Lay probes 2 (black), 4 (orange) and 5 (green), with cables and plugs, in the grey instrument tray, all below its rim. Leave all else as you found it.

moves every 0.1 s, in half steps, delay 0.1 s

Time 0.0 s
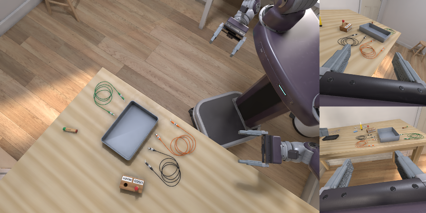C571 R575676375444519420418493556094e599607458 L583677272403520511510494599094e631613224

hold
B501498502
B505492506
B510483511
B515475517
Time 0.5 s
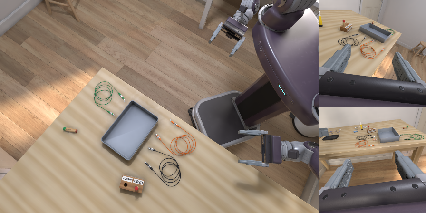C571 R574675375444519419417493555094e596607459 L583677273402519510509494599094e631613225

B520468523
B524461527
B528456531
B531451535
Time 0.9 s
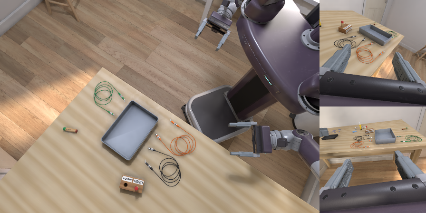C571 R557676382451519415413493549094e577607465 L574677280402519503502494600094e627613235

B533447538
R497500501 B535445540
B537444541
B537443540
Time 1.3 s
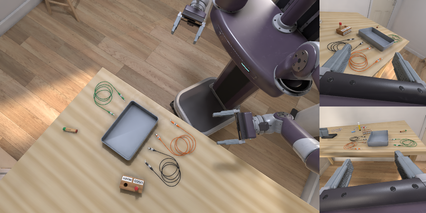C571 R532676388461519410408493538094e542607473 L560677289402520491490494599094e619613250

B535444540
B534447538
L503498499 B532450536
B529454533
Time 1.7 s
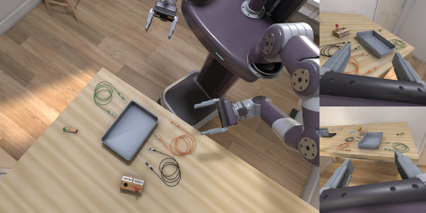C571 R504676392472519406404494527094e504607477 L545677297404520479478494597094e608613265

B525460529
B521466524
B516473519
B511481513
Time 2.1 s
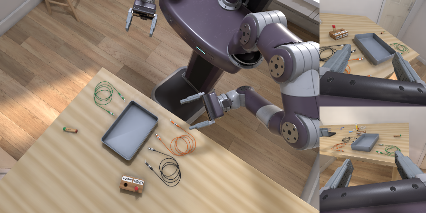C571 R485676392480519404402494519094e476607477 L534677301406520471470494595094e599613275

B507490507
hold
hold
hold
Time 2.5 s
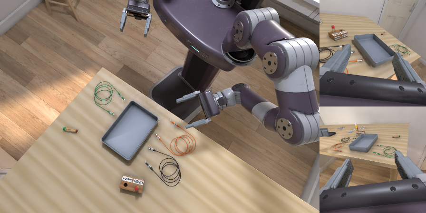C571 R481676392482519404402494517094e468607477 L531677301407520469468494594094e596613278

hold
hold
hold
hold
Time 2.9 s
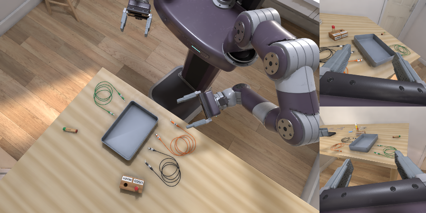C571 R482676392482519404402493517094e468607477 L532677301407520470468494594094e596613278

hold
L503504495478512486460
L505510489456524473460
L506514488448530469460
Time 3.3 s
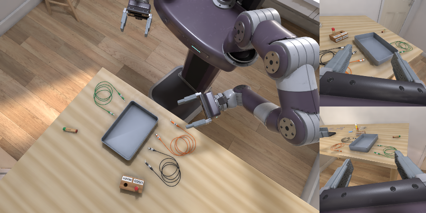C571 R482676392482519404402493517094e468607477 L532678301407523473474507596073e595611278

L506514488448530469484
L507514486448530469500
L507514486448532469500
L509514487450532470500
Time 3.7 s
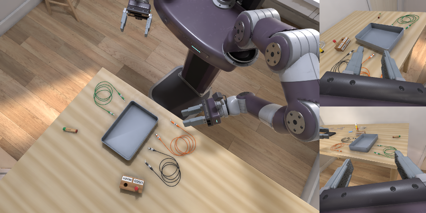C571 R482676392482519404402493517094e468607477 L533681298409536482502548588042e593600279

L512514486450532470500
L511514483450534470500
L511514483453534469500
L514514482453536469500
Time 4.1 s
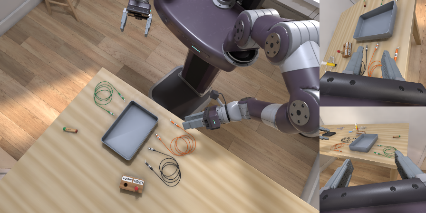C571 R482676392482519404402493517094e468607477 L536684294415551488536573558042e589591281

L514512482452538471500
L514512482454538472500
L515512480455538470500
L515512479455540470500
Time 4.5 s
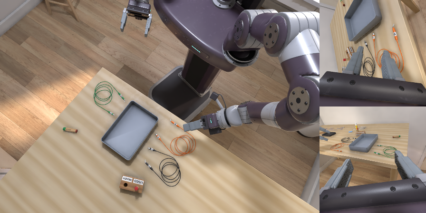C571 R482676392482519404402493517094e468607477 L539687290425565489564575516042e584583284

L515512479457540471500
L515510479459542470500
L516510477460544468500
L516510477460544468500
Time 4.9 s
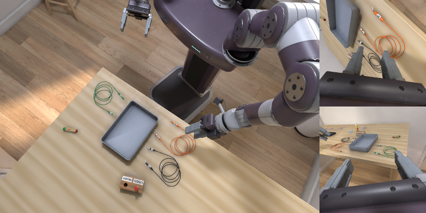C571 R482676392482519404402493517094e468607477 L542690285438577488577557470042e579578287

L517508475462546469500
L517508475464548470500
L518506473464548470500
L518506473466548469500
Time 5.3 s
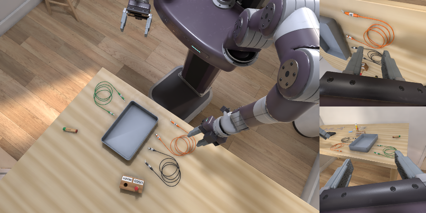C571 R482676392482519404402493517094e468607477 L545692279452586483568524431042e575574291

L515504476471546469500
L510502485482528482500
hold
L503500499499500497500
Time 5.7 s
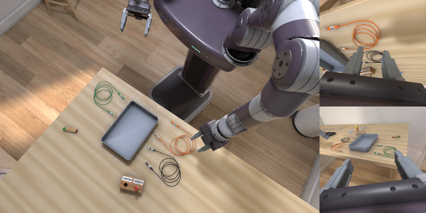C571 R482676392482519404402493517094e468607477 L548693275462590479549501413042e572573295

hold
L500498500
L496502498
L480524485499502502500
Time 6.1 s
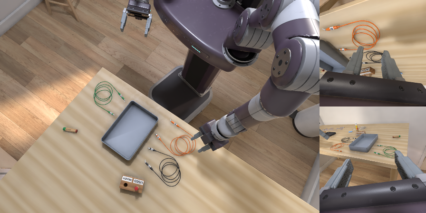C571 R482676392482519404402493517094e468607477 L548693275463590479549500413042e571573295

L465548473498504504500
L458558467498504504500
L460556468499504502500
L473546479
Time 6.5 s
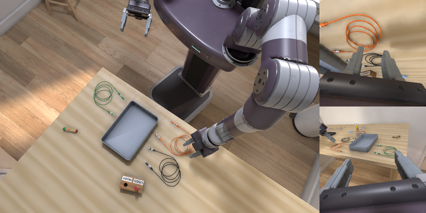C571 R482676392482520404402493517094e468607477 L540704269461590479547500412042e566582290

L485534490
L494526495
L496524498
L498514499
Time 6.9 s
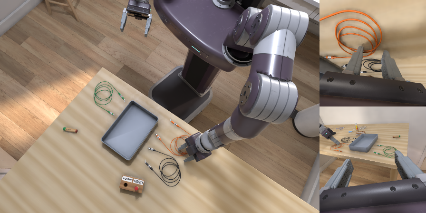C571 R482676392482519404402493517094e468607477 L537711267460589479546500411042e562591287

L500506500
hold
hold
L500506500502500501460
L500506500502500501460
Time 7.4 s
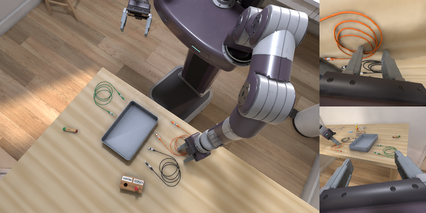C571 R482676392482519404402493517094e468607477 L537712267460589479546500411042e562592286

L500506500502500501460
hold
hold
L499506502500502500483
hold
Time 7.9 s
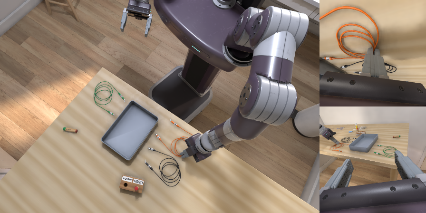C571 R482676392482519404402493517094e468607477 L537712266460589479546500411002e562592286

hold
L497488505
L495454506
L493426505
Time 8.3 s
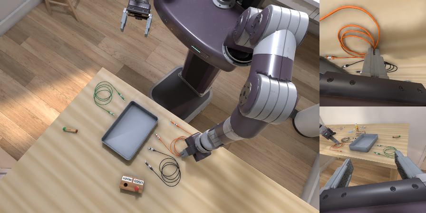C571 R482676392482519404402493517094e468607477 L536709267460589479546500411002e562591287

L491420513
L484416519499504502500
L475410527501510503500
L467408533501512503500
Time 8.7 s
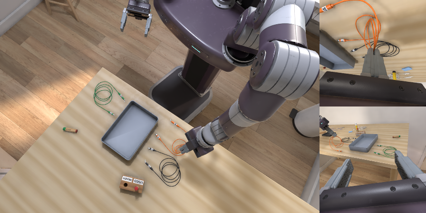C571 R482676392482519404402493517094e468607477 L533691270459589479544499410002e562575294

L466408536501512503500
L465410538501512503500
L466410536502514501500
L463410537502514501500
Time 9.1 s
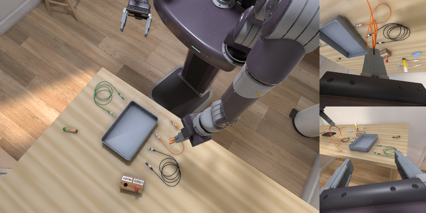C571 R482676392482519404402493517094e468607477 L526671278457589483536499407002e560557307

L460414538501512503500
L454420542501514503500
L443428545501518503500
L430444549501520503500
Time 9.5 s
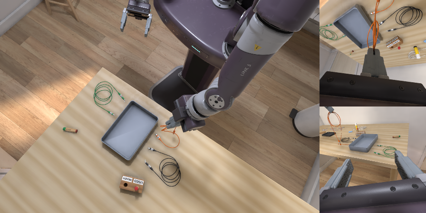C571 R482676392482519404402493517094e468607477 L516653287455588487527499404002e562544323

L422464552501520503500
L414478553501522503500
L410486553500522504500
L417492547500520504500
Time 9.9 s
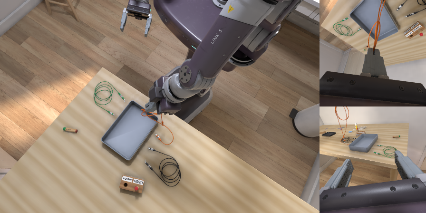C571 R482676392482519404402493517094e468607477 L498646299452588494511499401002e558542331

L432494539502514505500
L445496532
L455498526501504503500
L468498518
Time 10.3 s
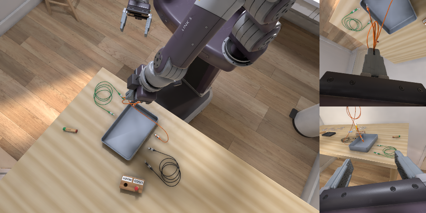C571 R482676392482519404402493517094e468607477 L483645308450587498503500400002e551544333

L487496507499500502500
hold
L503498499
hold
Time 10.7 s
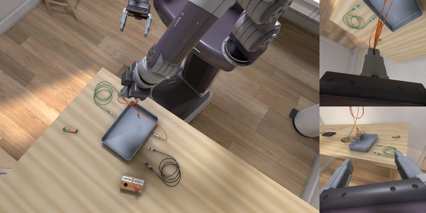C571 R482676392482519404402493517094e468607477 L480645309450586498503500400002e549544333

hold
hold
L504498497
hold
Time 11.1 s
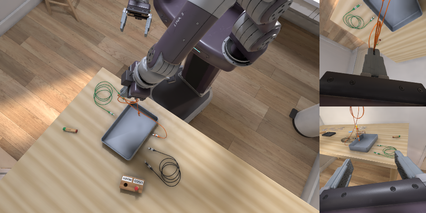C571 R481676392482519404402494517094e468607477 L480645309450586498503500400002e549544333

hold
hold
hold
hold
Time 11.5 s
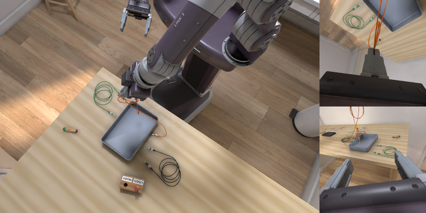C571 R482676392482519404402494517094e468607477 L480645309450586498503500400002e549544333

hold
hold
hold
hold
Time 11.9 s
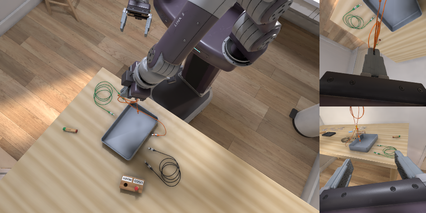C571 R482676392482519404402494517094e468607477 L480645309450586498503500400002e549544333

hold
hold
hold
hold
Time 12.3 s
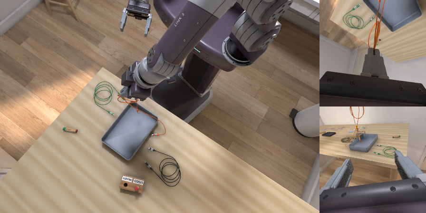C571 R482676392482519404402493517094e468607477 L480645309450586498503500400002e549544333

hold
hold
hold
hold
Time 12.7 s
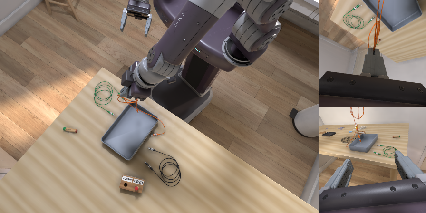C571 R482676392482519404402494517094e468607477 L480645309450586498503500400002e549544333

hold
hold
hold
hold
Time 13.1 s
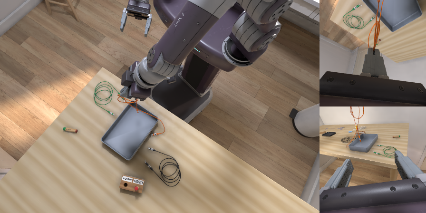C571 R482676392482519404402493517094e468607477 L480645309450586498503500400002e549544333

hold
hold
hold
hold
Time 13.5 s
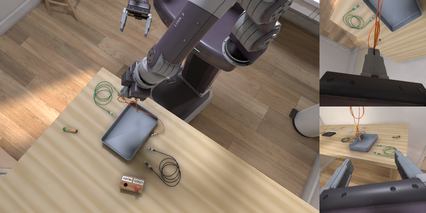C571 R482676392482519404402493517094e468607477 L480645309450586498503500400002e549544333

hold
hold
hold
hold
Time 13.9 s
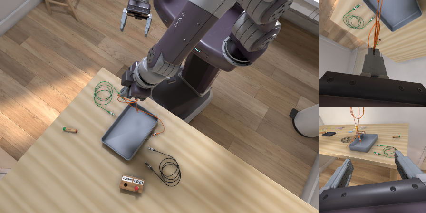C571 R482676392482519404402493517094e468607477 L480645309450586498503500400002e549544333

L517464484501504507500
L533428470502506514500
L542416467503508515500
L542416467502508514500
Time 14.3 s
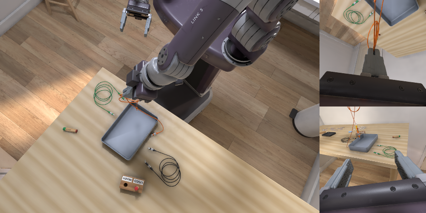C571 R481676392482519404402494517094e468607477 L485635305444583500500500400002e556541334

L538416466501506516500
L536416465501506516500
L534416464502508514500
L528418463502508514500
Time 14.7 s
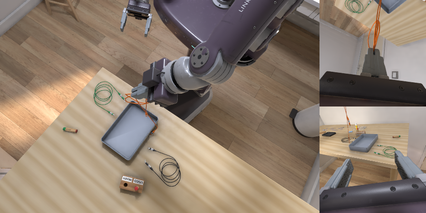C571 R482676392482519404402493517094e468607477 L493616298434575504494500400002e568538339

L501432458500506513500
L473452452500504509500
L450472454502502505500
L438488459
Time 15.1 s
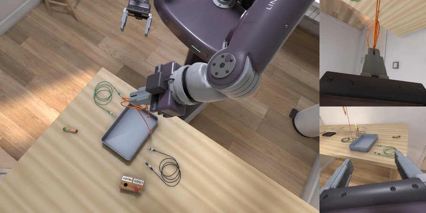C571 R482676392482519404402493517094e468607477 L491604289429570507490500401002e570538337

L445498467500500504500
L456500475
L466500478
L472500481
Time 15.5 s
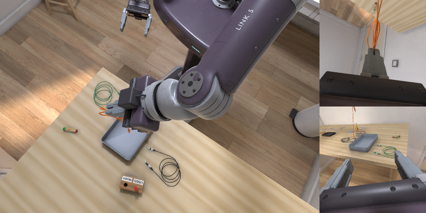C571 R481676392482519404402493517094e468607477 L480603282428569508489501401002e562541329

L483500489
hold
hold
L504498500499500502500
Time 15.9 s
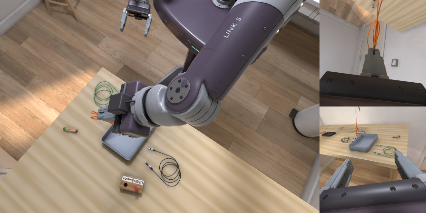C571 R481676392482519404402494517094e468607477 L476603280428569508489500401002e559543326

hold
hold
hold
hold
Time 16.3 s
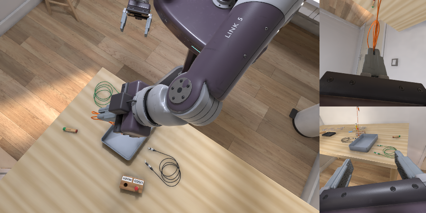C571 R482676392482519404402493517094e468607477 L476603280428569508489500401002e559543326

hold
hold
hold
hold
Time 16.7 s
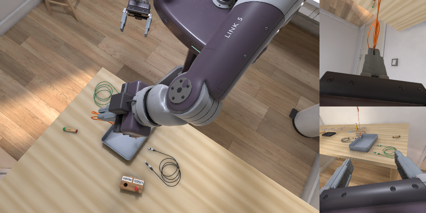C571 R482676392482519404402493517094e468607477 L476603280428569508489500401002e559543326

hold
hold
hold
hold
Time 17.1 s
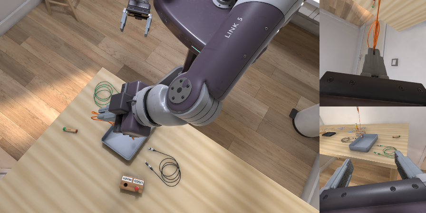C571 R482676392482519404402493517094e468607477 L476603280428569508489500401002e559543326

hold
hold
hold
hold
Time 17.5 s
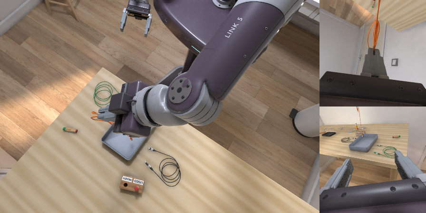C571 R482676392482519404402493517094e468607477 L476603280428569508489500401002e559543326

hold
hold
hold
hold
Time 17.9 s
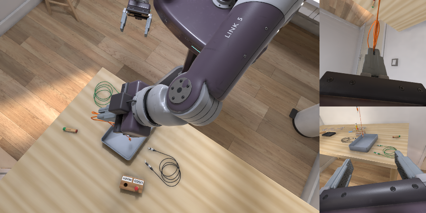C571 R482676392482519404402493517094e468607477 L476603280428569508489500401002e559543326

hold
hold
hold
hold
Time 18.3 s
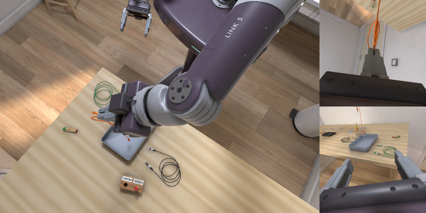C571 R482676392482519404402493517094e468607477 L476603280428569508489500401002e559543326

hold
hold
hold
hold
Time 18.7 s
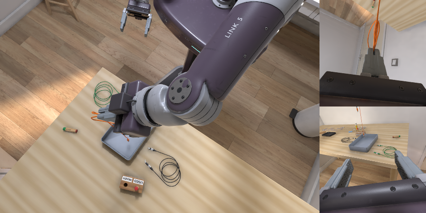C571 R482676392482519404402493517094e468607477 L476603280428569508489500401002e559543326

hold
hold
hold
hold
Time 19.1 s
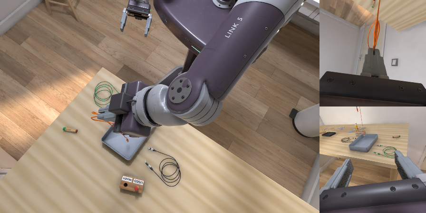C571 R482676392482519404402493517094e468607477 L476603280428569508489500401002e559543326

hold
hold
hold
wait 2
L498524490501498494500
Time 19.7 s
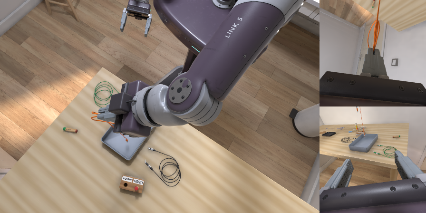C571 R482676392482519404402493517094e468607477 L476603280428569508489500401002e559543326

L498552486499498488500
L512564504497500487500
L528564528497500487500
L537562546499500488500
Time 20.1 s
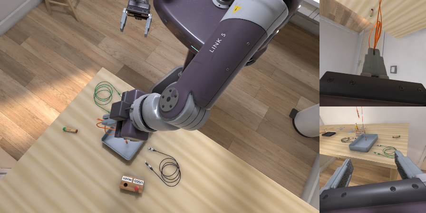C571 R481676392482520404402494517094e468607477 L477615280433574507490500400002e556545324

L541560555499500488500
L541560555499500488500
L539562551499500488500
L528562550500502491500
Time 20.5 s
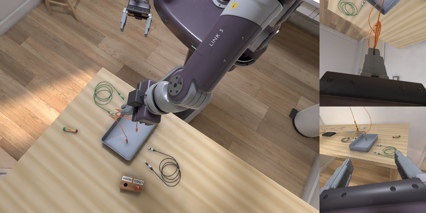C571 R482676392482519404402493517094e468607477 L486629292439579506490500400002e558543328

L516560547500502491500
L501558541499500493500
L490556537500500496500
L482554531500500496500
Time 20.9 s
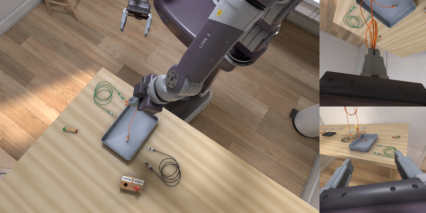C571 R482676392482519404402493517094e468607477 L487644303445583506490500400002e553545328

L476554524500500496500
L471554517500500496500
L469556509499500493500
L470562498
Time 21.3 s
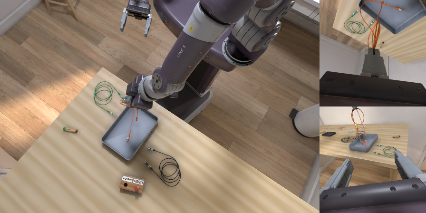C571 R482676392482519404402493517094e468607477 L481655307448585506490501401002e545549326

L471568490499500497500
L474574480
L478580473
L480582469
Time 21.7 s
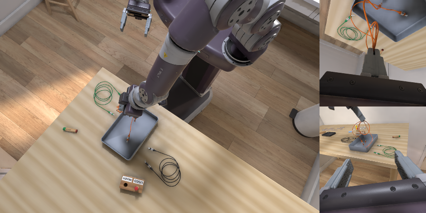C571 R481676392482519404402494517094e468607477 L475672304451587506490501401002e533560320

L481580468
L482574461498498504500
L484566452
L491554444500498504500
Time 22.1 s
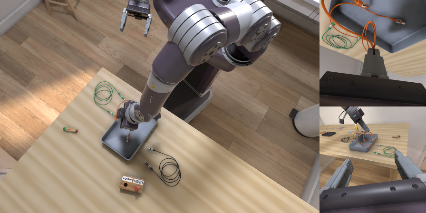C571 R481676392482520404402494517094e468607477 L470690297450587506490501401002e525577312

L494546438
L494542445
L498542456
L499544463
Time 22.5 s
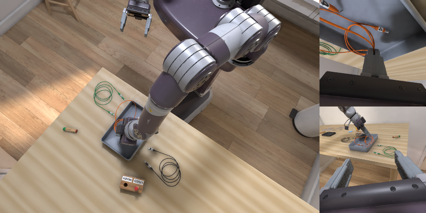C571 R481676392482520404402493517094e468607477 L469701285449586506490501401002e523590303

L499542472
L499524484
L502504492499500502500
L502496496
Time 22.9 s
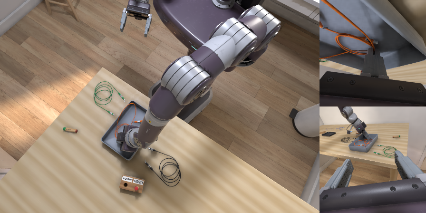C571 R481676392482520404402494517094e468607477 L468709281449586505490501400002e523599300

hold
hold
hold
hold
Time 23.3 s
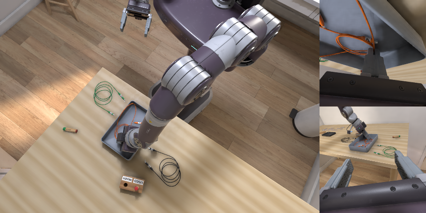C571 R481676392482519404402494517094e468607477 L468708280449586505490500400002e523599299

hold
hold
hold
hold
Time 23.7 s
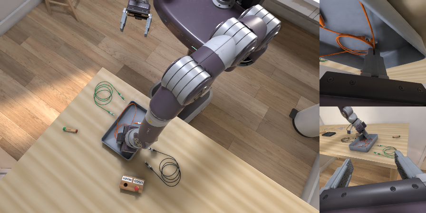C571 R481676392482519404402494517094e468607477 L468708280449586505490500400002e523599299

hold
hold
hold
hold
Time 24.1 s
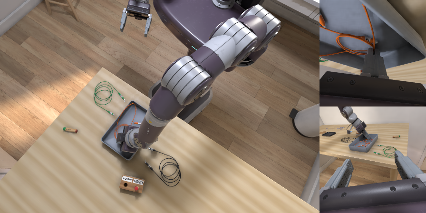C571 R481676392482519404402494517094e468607477 L468708280449586505490500400002e523599299

hold
hold
hold
hold
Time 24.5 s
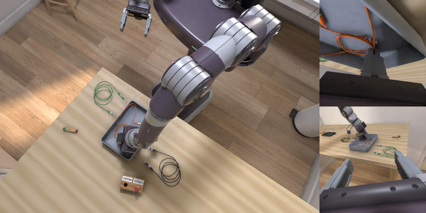C571 R481676392482519404402494517094e468607477 L468708280449586505490500400002e523599299

hold
hold
hold
hold
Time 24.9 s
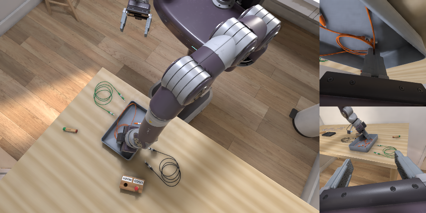C571 R481676392482519404402494517094e468607477 L468708280449586505490500400002e523599299

L502498501500500500520
hold
hold
hold
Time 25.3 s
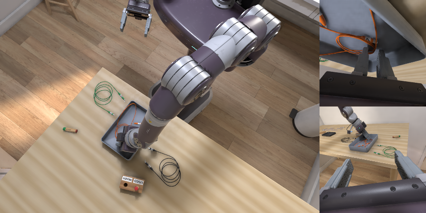C571 R481676392482519404402494517094e468607477 L468708280449586505490500400022e523599299

hold
L505478498
L508452497499500502500
L513438497
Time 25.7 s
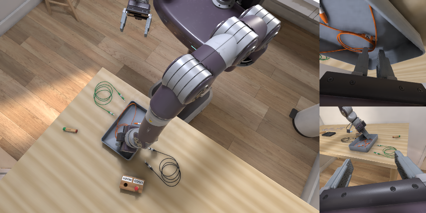C571 R481676392482519404402494517094e468607477 L468705280449586505490500400022e523597300

L517436498
L525436495
L533438488
L526456489
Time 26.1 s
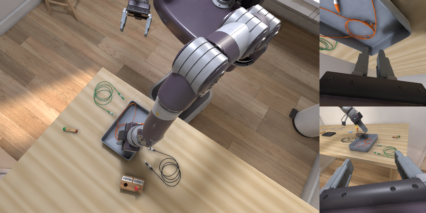C571 R481676392482519404402494517094e468607477 L473691279448585505490500400022e527585301

L513482496
L504496500
hold
hold
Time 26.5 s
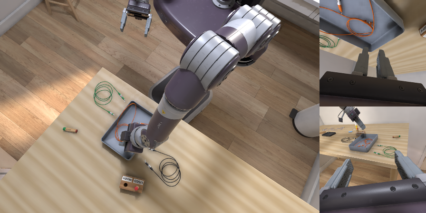C571 R481676392482519404402494517094e468607477 L475687278448585505490500400022e531580301

hold
hold
L504498502
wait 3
L505498498500498500500
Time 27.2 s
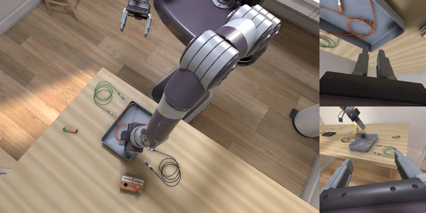C571 R481676392482519404402494517094e468607477 L475687278448586505490500400022e531580301

L514500491502490496500
L529502483505474491500
L503498499500500500500
hold
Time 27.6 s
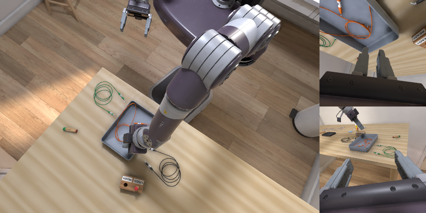C571 R481676392482519404402494517094e468607477 L478688276451587502500502400022e531579301

hold
L502498501
hold
hold
L501500516500490500500
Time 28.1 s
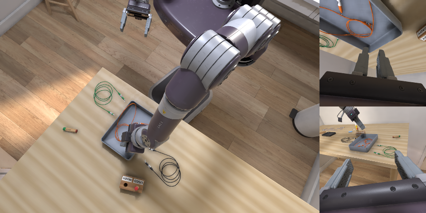C571 R481676392482519404402494517094e468607477 L476687277449586504493501400022e531579301

L500504540500476500500
L500504556500468500500
L500504561499466497500
L501506559499466497500
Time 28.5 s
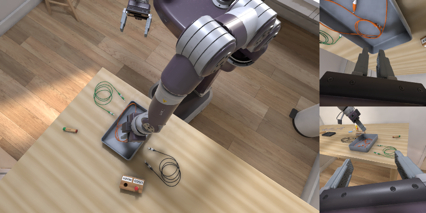C571 R481676392482519404402494517094e468607477 L475689287450586495512501401022e529578307

L502506557501466498500
L502506557501466498500
L501506559501464498500
L503506560500464500500
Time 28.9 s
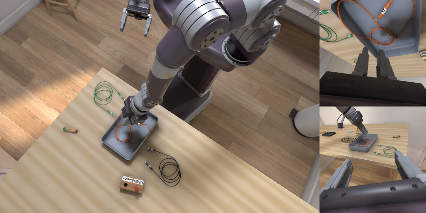C571 R481676392482519404402494517094e468607477 L475690300454587482537501407022e527577321

L503506560500466500500
L504506558499466497500
L503508555499464497500
L504506540501474498500
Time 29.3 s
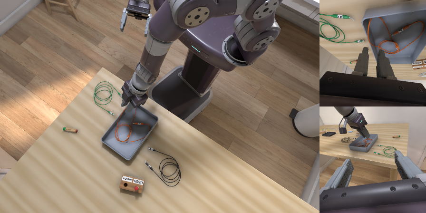C571 R482676392482519404402493517094e468607477 L475692313461587470560500420022e523577335

L504502518
L504500502500496500500
hold
L501498498
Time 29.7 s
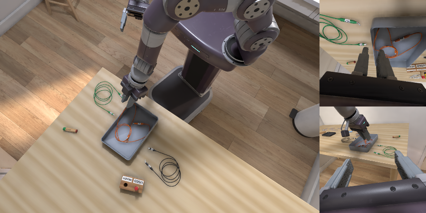C571 R482676392482519404402493517094e468607477 L476693317464587467567500426022e519577340

hold
L496510494
L490530484502496501500
L490536484502494501500
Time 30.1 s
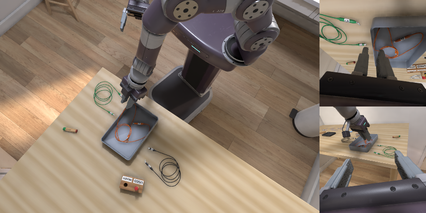C571 R482676392482519404402493517094e468607477 L475694316464588467568500426022e518578340

L494532490
L498520495
hold
hold
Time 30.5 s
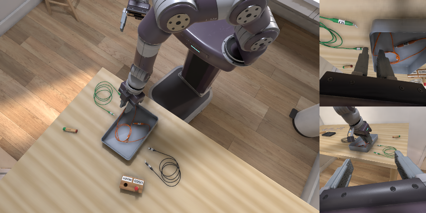C571 R481676392482519404402494517094e468607477 L473701314465588467569500428022e515585338

hold
L501500498500498500478
hold
L502498501500500500500
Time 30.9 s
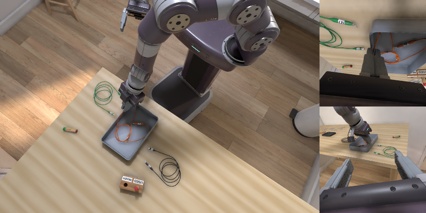C571 R482676392482519404402493517094e468607477 L473701314465588467570500428000e515585338

hold
L503498499
L510500494500492500500
L518502487500480500500
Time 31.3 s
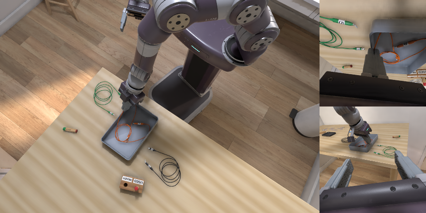C571 R482676392482519404402493517094e468607477 L473701314466588466570500429000e515585338

L520508488500478500500
L514516489500484500500
L508524493500492500500
L505530496
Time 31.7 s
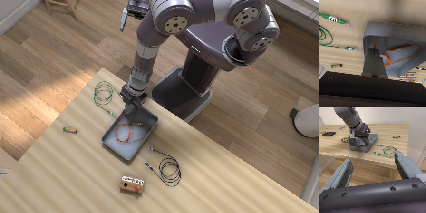C571 R482676392482519404402493517094e468607477 L476703312470588462579500439000e514587338

L506528496501500498500
L510522494
L508514493500500500500
hold
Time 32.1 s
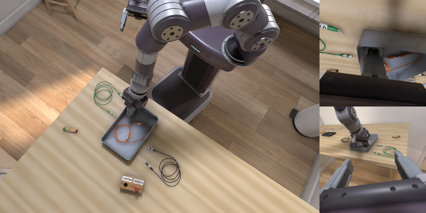C571 R481676392482519404402494517094e468607477 L477709311472588462580500439000e512592337

L503500499
hold
hold
hold
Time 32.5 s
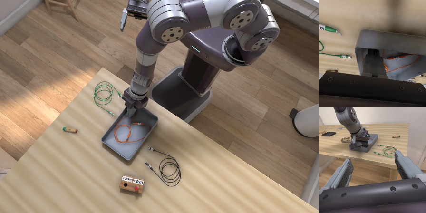C571 R481676392482519404402494517094e468607477 L477710310472588462580500440000e512593336

hold
hold
hold
hold
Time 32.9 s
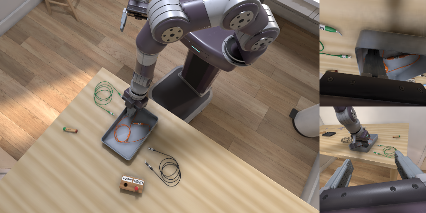C571 R482676392482519404402494517094e468607477 L477710310472588462580500439000e512593336

L503498499500500500514
hold
hold
hold
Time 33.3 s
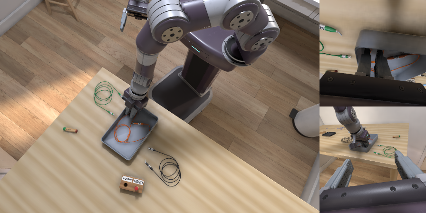C571 R481676392482519404402494517094e468607477 L477710310472588462580500439014e512593336

L502494501
L502466501
L503434499499500502500
L506422496
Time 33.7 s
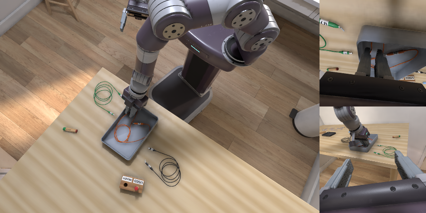C571 R481676392482519404402494517094e468607477 L477705310471588462580500439014e513590337

L516426490
L540446466500488500500
L563472443500476500500
L577490429500474500500
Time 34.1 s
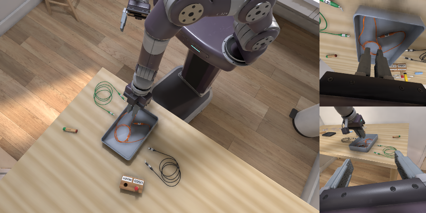C571 R482676392482519404402494517094e468607477 L483691306473588460583501444014e520576335

L581498425500474500500
L583502426499472497500
L585502427499472497500
L583502426500472500500
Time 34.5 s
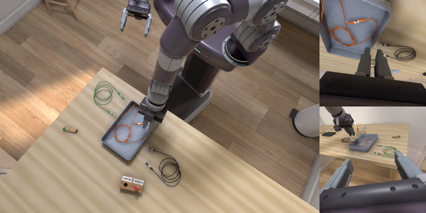C571 R482676392482519404402493517094e468607477 L501691289481588456592500461014e527574325

L582502428500472500500
L584504429501472498500
L585504427501472498500
L583502426498472499500
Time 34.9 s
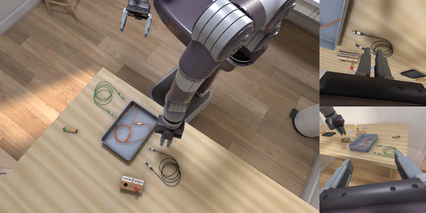C571 R482676392482519404402493517094e468607477 L518692273490589454598501481014e536574314

L578502432498474499500
L550502460498484499500
L518500487
L504498497
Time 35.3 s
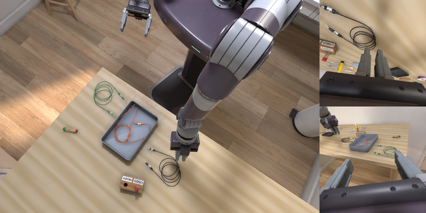C571 R482676392482519404402493517094e468607477 L531692262497588453600501495014e544575305

hold
L502504496500500500526
L501526476
L501548454498498499500
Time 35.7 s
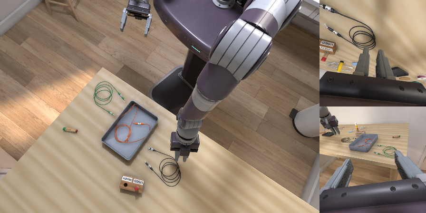C571 R482676392482519404402493517094e468607477 L531693261497588453600500495035e544576304

L502558445
L502558447
L501548462
L501536480
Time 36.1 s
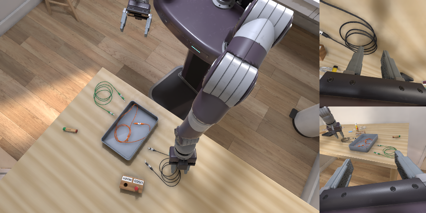C571 R482676392482520404402493517094e468607477 L531706249499588452600499496040e543588295

L500528491
L502524496
L503514499
L501502498
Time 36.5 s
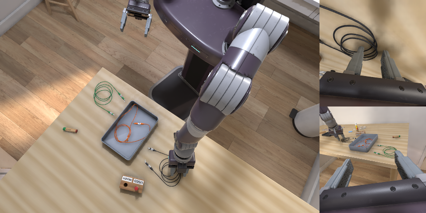C571 R482676392482519404402493517094e468607477 L531711248498588452600500496040e543595293

hold
hold
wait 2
L503500499500500500460
L503502499
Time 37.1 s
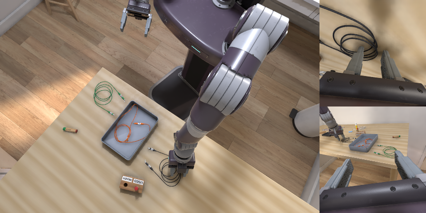C571 R482676392482519404402493517094e468607477 L531711247498588452600500496040e543595293

L502502501
hold
hold
hold
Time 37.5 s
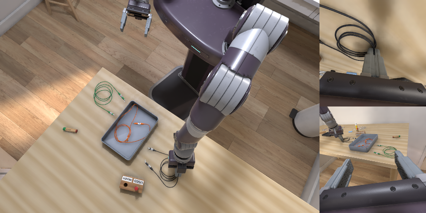C571 R482676392482519404402493517094e468607477 L531711247498588452600500496002e543595293

hold
L502496501
L499464502
L494430504
L486414509498500499500
L480410512498502499500
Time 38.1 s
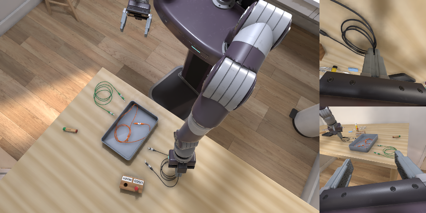C571 R482676391482519404402493517094e468607477 L530704248498588452600500496002e543588295

L471406517498502499500
L461404523498504499500
L458402525498504499500
L457402527500504500500
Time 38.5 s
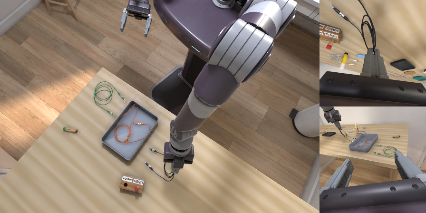C571 R482676392482519404402493517094e468607477 L523683252497587450600500494002e542571303

L457402527499504502500
L456404525497504501500
L452406527498504499500
L446412531500504500500
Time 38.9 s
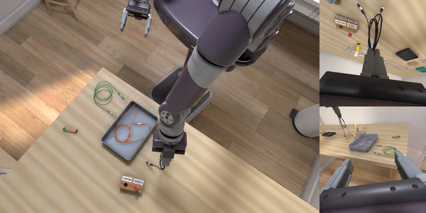C571 R482676392482519404402493517094e468607477 L514662258495586449600500491002e543556315

L434426536500506500500
L423440541498508499500
L411458546497508501500
L406476548497508501500
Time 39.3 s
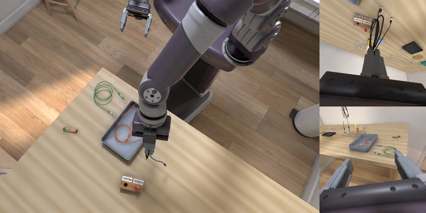C571 R482676392482519404402493517094e468607477 L499645266494585448599499487002e543550325

L401488548497508501500
L405494545497508501500
L416498540
L430500536498504504500
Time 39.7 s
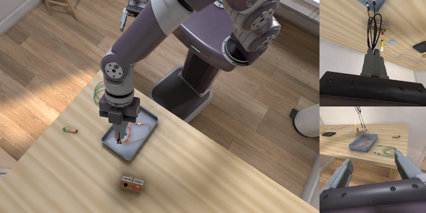C571 R481676392482519404402494517094e468607477 L478642277491584447598499482002e534554331

L445500528
L458500521
L476500512
hold
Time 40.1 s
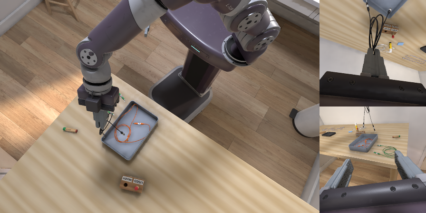C571 R481676392482519404402494517094e468607477 L464642283490584447598499481002e526559333

hold
hold
hold
hold
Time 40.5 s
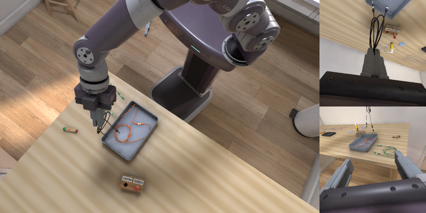C571 R482676392482519404402493517094e468607477 L463642284489584447598500480002e526560334

hold
hold
hold
hold
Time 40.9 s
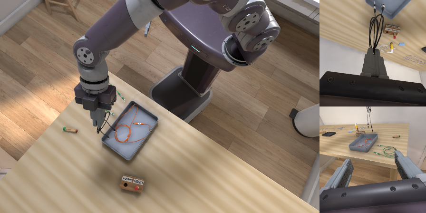C571 R481676392482519404402494517094e468607477 L463642284489584447598500480002e526560334

hold
hold
hold
hold
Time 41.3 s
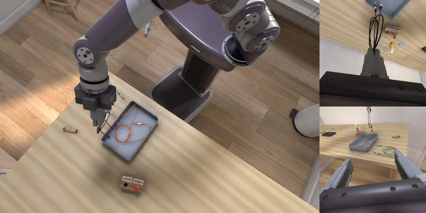C571 R481676392482519404402494517094e468607477 L463642284489584447598500480002e526560334

hold
hold
hold
hold
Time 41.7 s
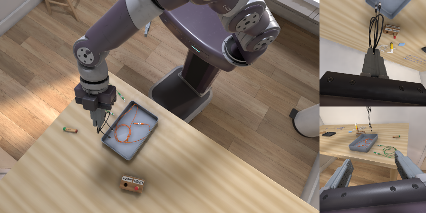C571 R481676392482519404402494517094e468607477 L463642284489584447598500480002e526560334

hold
hold
L509536509500502500500
L518574518
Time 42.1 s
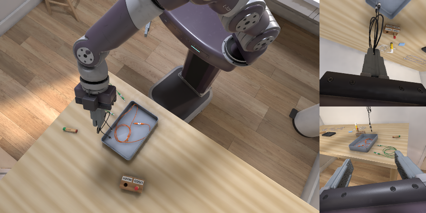C571 R481676392482519404402494517094e468607477 L463642284489584447598500480002e526560334

L520586522500502500500
L522584527502504501500
L525582531504504500500
L526582533
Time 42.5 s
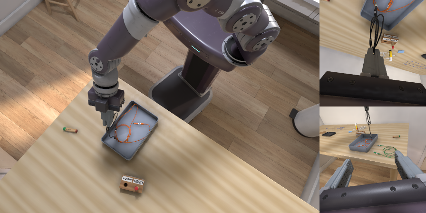C571 R481676392482519404402494517094e468607477 L467660289489584447598500479002e521565334

L527582534504502500500
L527580534504502500500
L530578529504502500500
L536574521504502500500
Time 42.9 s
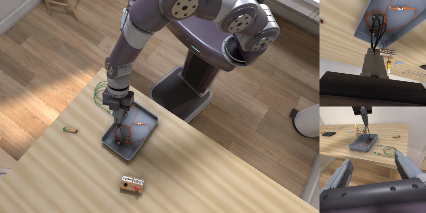C571 R481676392482519404402494517094e468607477 L472679296489586449597500477002e515573335

L546564510504502500500
L551556501504502500500
L548550498
L540548496503500499500
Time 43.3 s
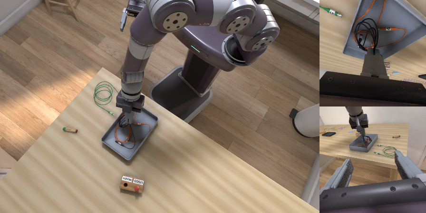C571 R481676392482519404402494517094e468607477 L481694299488587452597500476002e512581333

L530548498
L521546498503500499500
L513526497
hold
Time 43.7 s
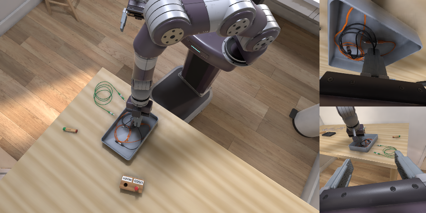C571 R481676392482519404402494517094e468607477 L487705298489588454597499476002e511589330

hold
hold
hold
hold
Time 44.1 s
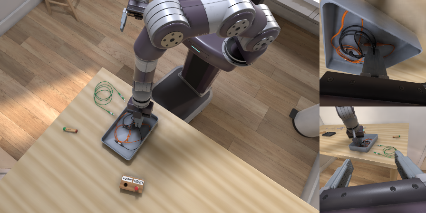C571 R482676392482519404402494517094e468607477 L488706298489588454597500476002e511589330

hold
hold
hold
hold
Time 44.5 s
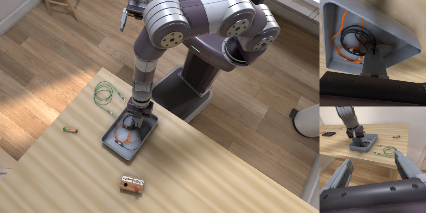C571 R481676392482519404402494517094e468607477 L488706298489588454597500476002e511589330

hold
hold
hold
hold
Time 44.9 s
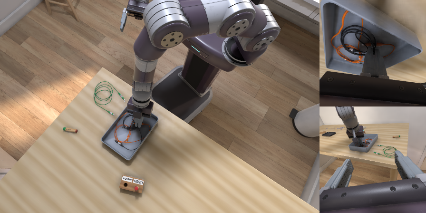C571 R481676392482519404402494517094e468607477 L488706298489588454597500476002e511589330

hold
hold
hold
hold
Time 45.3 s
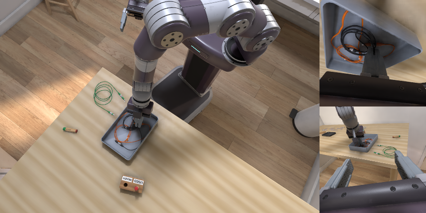C571 R481676392482519404402494517094e468607477 L488706298489588454597500476002e511589330

hold
hold
hold
hold
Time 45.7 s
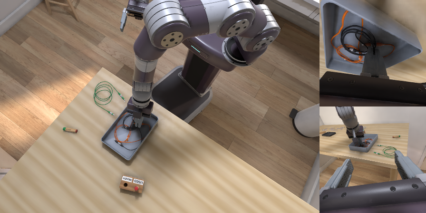C571 R481676392482519404402494517094e468607477 L488706298489588454597500476002e511589330

hold
hold
hold
hold
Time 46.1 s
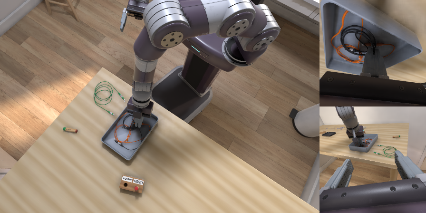C571 R481676392482519404402494517094e468607477 L488706298489588454597500476002e511589330

R493504487506484523460 L503500499500500500520
R484508474513468545460 L502494501
R481512468515462553460 L501468503
R479514467515462555484 L504438505499498502500
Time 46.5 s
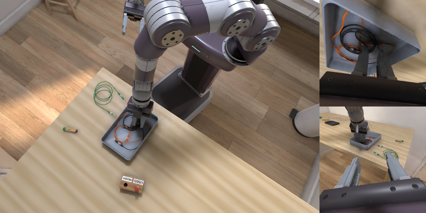C571 R479677388493523403404472500049e460604467 L488705298489588454597499476022e511589330

R480512469515464555500 L514424503
R480512469515464555500 L527426496500498500500
R476512468513464554500 L547442475502496501500
R474514467512464556500 L566456455
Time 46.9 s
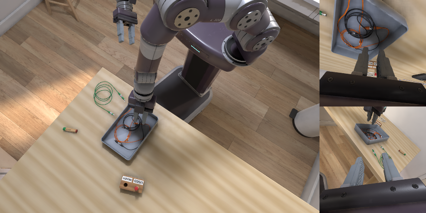C571 R473680381510534406428438470042e449596445 L491690298488588454597501477022e517575332

R474514467512462556500 L575466446501496498500
R473514466512462556500 L579472446501494498500
R470514467512464556500e506480458 L580472445e549470458
R470514467512464556500e515468431 L580472445500494500500
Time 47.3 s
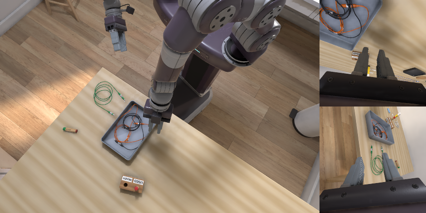C571 R467684373519548414471419449042e447589426 L507683286490588454598501480022e529567324

R471514465513464554500 L579474446
R471514465513464554500 L580474445499496497500
R468512466513462554500 L578472444499494497500
R466512467513462554500 L573474450500494500500
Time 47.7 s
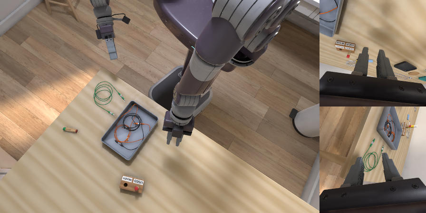C571 R460688365519563425521423440042e451583412 L524677274491588454598501483022e542561316

R464512466511462553500 L547484470
R464512466511460553500 L519494489
R462512465514460552500
R462510465514462552500
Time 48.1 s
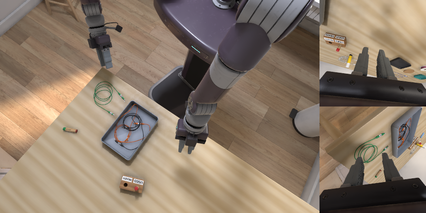C571 R451691357512576436566446448042e456579401 L532674268492588454599501485022e551558313

R463508463515460550500
R462508465516460551500
R460508464517460549500
R462506465516460544500
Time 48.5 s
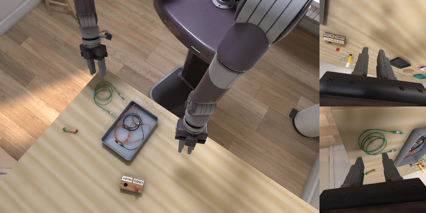C571 R441693347498586449596487474042e463578389 L532674268492588454599501485022e550558313

R477502479510476528500
R494498495503494511500
hold
R501498503
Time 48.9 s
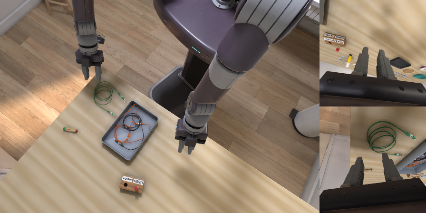C571 R438694344492588453599500484042e465579387 L532674268492588454599501485022e550558313

hold
hold
R501498503
R503498504 L499500502
hold
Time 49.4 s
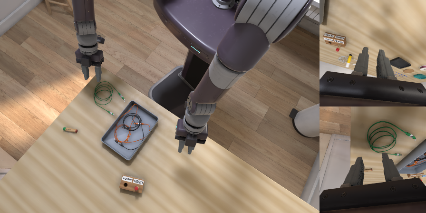C571 R438694344492588453599500484042e465579387 L532674268492588454599501485022e550558313

L501498503
hold
hold
R496526482500504500500
R491552464500508500500
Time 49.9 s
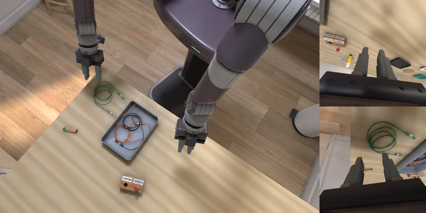C571 R438694344492588453599500483042e465579387 L532674268492588454599501485022e550558313

R491562457497510501500
R492558460497510501500
R495544475499508502500
R499530488
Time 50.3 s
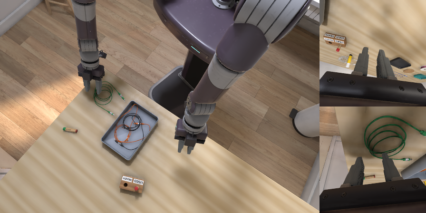C571 R436708335489587453597499477042e463592380 L532674268492588454599501485022e550558313

R501524494
R499522497
R500514500
hold
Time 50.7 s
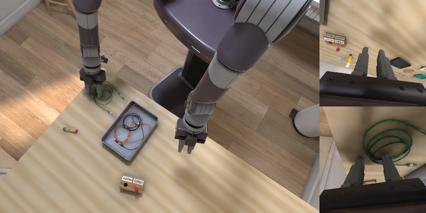C571 R436713334488587453597500476042e463598378 L532674268492588454599501485022e550558313

hold
R500504500500500500460
R500504500500500500460
R500506500500500500465
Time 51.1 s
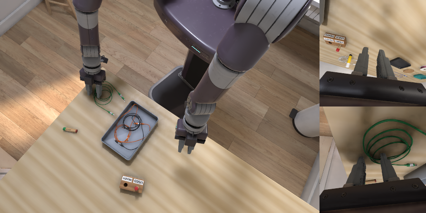C571 R436713334488587453597500476020e463598378 L532674268492588454599501485022e550558313

hold
R501500498
R502470496
R505436494498500499500
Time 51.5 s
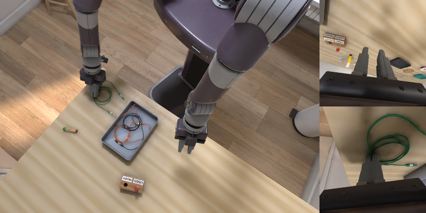C571 R436712334488587453597500476002e463598378 L532674268492588454599501485022e550558313

R513418493
R521414490498496499500
R529412483498492499500
R537410476498488499500
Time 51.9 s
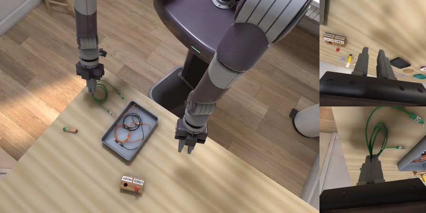C571 R439695331489587452597500477002e467584379 L532674268492588454599501485022e550558313

R541408474498488499500
R543408473498488499500
R543406473498486499500
R543408473498486499500
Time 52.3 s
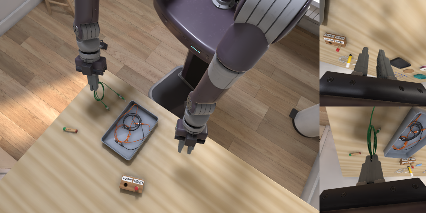C571 R447675325492586450599500486002e475567380 L532674268492588454599501485022e550558313

R546410472498486499500
R550412469498486499500
R558420467499486497500
R566430464499484497500
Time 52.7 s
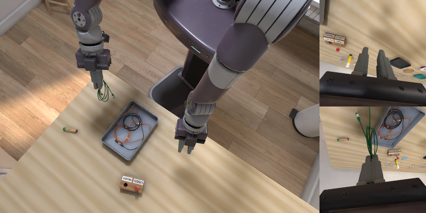C571 R457655318497585448600501496002e485554383 L532674268492588454599501485022e550558313

R578446462500480500500
R589462458500476500500
R594478456498474499500
R593490455498476499500
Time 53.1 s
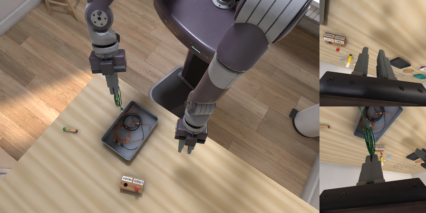C571 R475645309505585448599501511002e495548384 L532674268492588454599501485022e550558313

R580494462498482499500
R567496471496488498500
R555498476
R543498482
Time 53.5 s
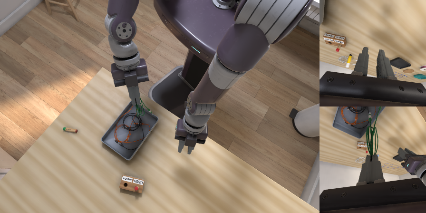C571 R492645301511585448597501523002e501549380 L532674268492588454599501485022e550558313

R525498490
hold
hold
hold
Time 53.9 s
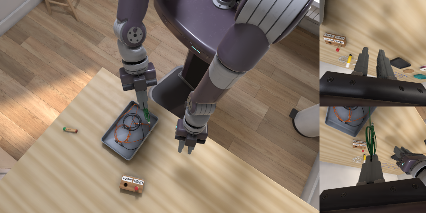C571 R496645298512585448597500523002e503550379 L532674268492588454599501485022e550558313

hold
hold
R500496504
hold
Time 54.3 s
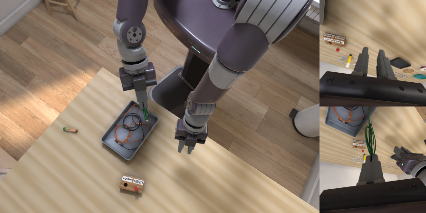C571 R496645298512585448597500523002e503550379 L532674268492588454599501485022e550558313

hold
hold
hold
hold
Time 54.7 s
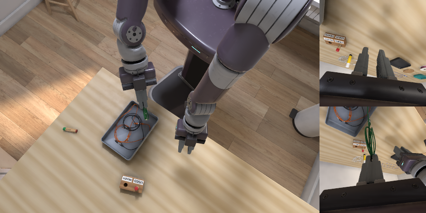C571 R496645299512585448597500523002e503549379 L532674268492588454599501485022e550558313

hold
hold
hold
hold
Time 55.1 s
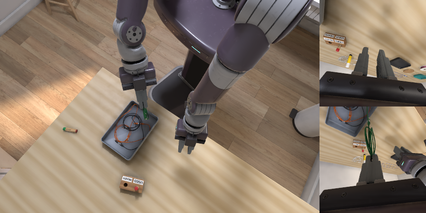C571 R496645299512585448597500523002e503549379 L532674268492588454599501485022e550558313

hold
hold
R498536495500494500500
R495574484500488500500
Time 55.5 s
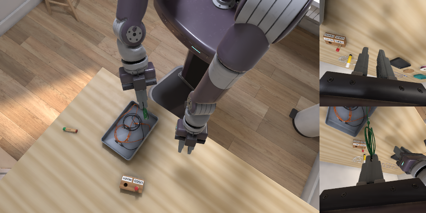C571 R496645298512585448597500524002e503549379 L532674268492588454599501485022e550558313

R491586478500486500500
R488586476498486499500
R486584475498486499500
R482582475497486501500
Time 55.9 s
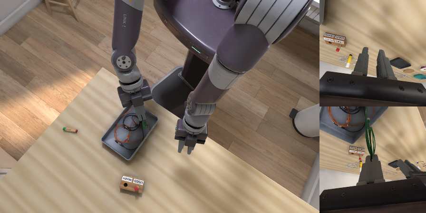C571 R494665293518585451594499534002e498561366 L532674268492588454599501485022e550558313

R481580472497484501500
R479580471497484501500
R472574472496488498500
R463564472496492498500
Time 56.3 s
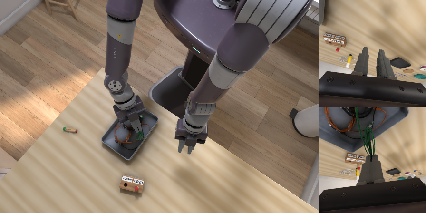C571 R489684287524585453589499545002e491578356 L532674268492588454599501485022e550558313

R454554472
R449546472497500501500
R456544477
R462544483
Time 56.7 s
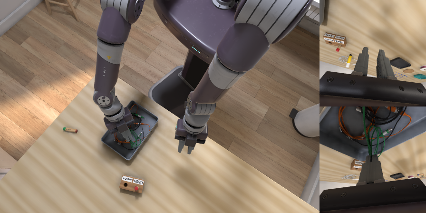C571 R480696280526584453588499548002e484594351 L532674268492588454599501485022e550558313

R471544487
R478542491
R487526495497500501500
R496508500
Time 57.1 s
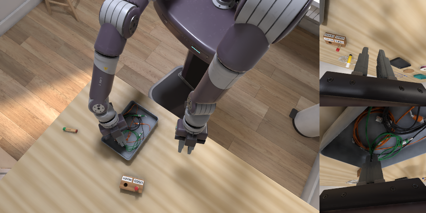C571 R474706277526584453588499548002e481607350 L532674268492588454599501485022e550558313

hold
hold
hold
hold
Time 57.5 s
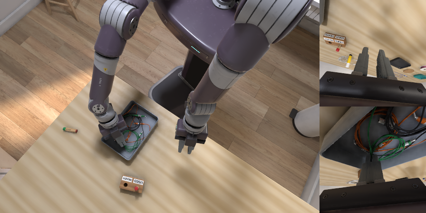C571 R473706277526584452588500548002e480609350 L532674268492588454599501485022e550558313

hold
hold
hold
hold
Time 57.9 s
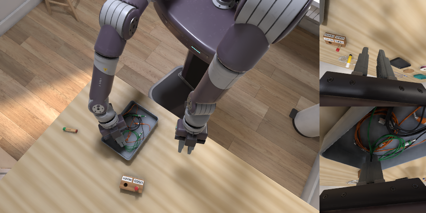C571 R473706277526584452588500548002e480609350 L532674268492588454599501485022e550558313

hold
hold
R501498503500500500521
hold
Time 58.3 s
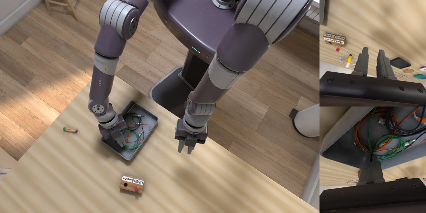C571 R473706277526584452588500548002e480609350 L532674268492588454599501485022e550558313

hold
hold
R501492503
R499466506498500499500
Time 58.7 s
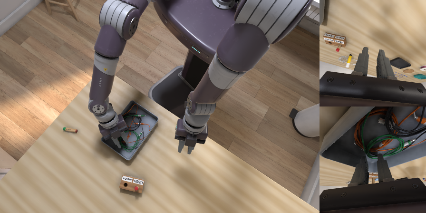C571 R474706277526584452588500548023e480609350 L532674268492588454599501485022e550558313

R495440513
R492430525
R488432537500502500500
R484444557503504499500
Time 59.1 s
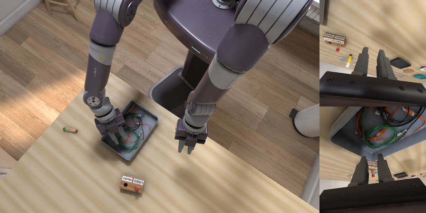C571 R472694280526583451588500547023e480598352 L532674268492588454599501485022e550558313

R479454575504504500500
R477464585504504502500
R478468587504504502500
R477468589504504500500
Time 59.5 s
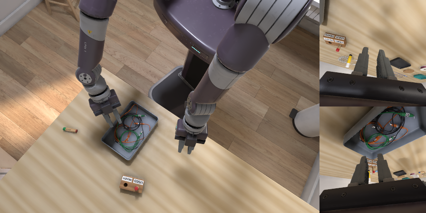C571 R467684296523584451590501544023e477583360 L532674268492588454599501485022e550558313

R478470587504506500500
R478470587504506500500
R480472582504504500500
R487482552
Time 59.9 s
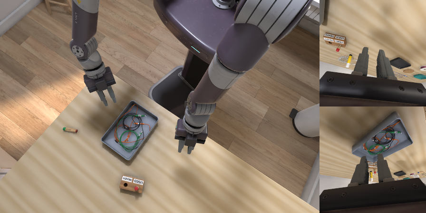C571 R462678315520586452592500540023e475571371 L532674268492588454599501485022e550558313

R497496519
hold
R502500501502500501500
hold
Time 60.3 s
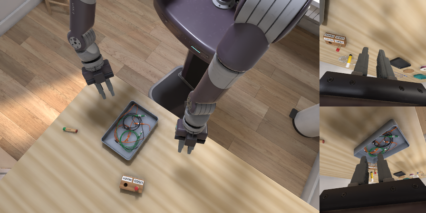C571 R461677319520586453592500539023e474568375 L532674268492588454599501485022e550558313

hold
hold
R501498503
hold
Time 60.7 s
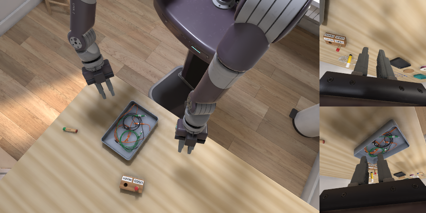C571 R461676319520586454592500539023e474568375 L532674268492588454599501485022e550558313

hold
hold
hold
hold
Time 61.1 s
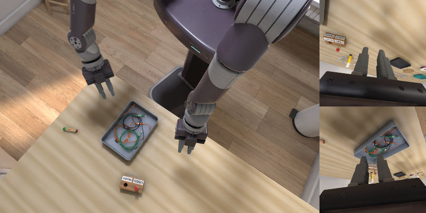C571 R461676319520586454592500539023e474568375 L532674268492588454599501485022e550558313

hold
hold
hold
hold
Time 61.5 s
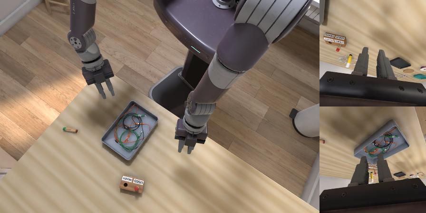C571 R461676319520586454592500539023e474568375 L532674268492588454599501485022e550558313

hold
hold
hold
hold
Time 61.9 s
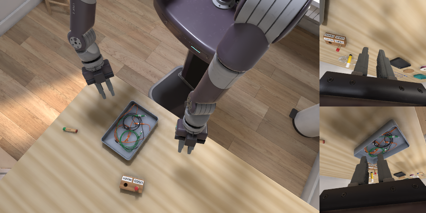C571 R461676319520586454592500539023e474568375 L532674268492588454599501485022e550558313

done
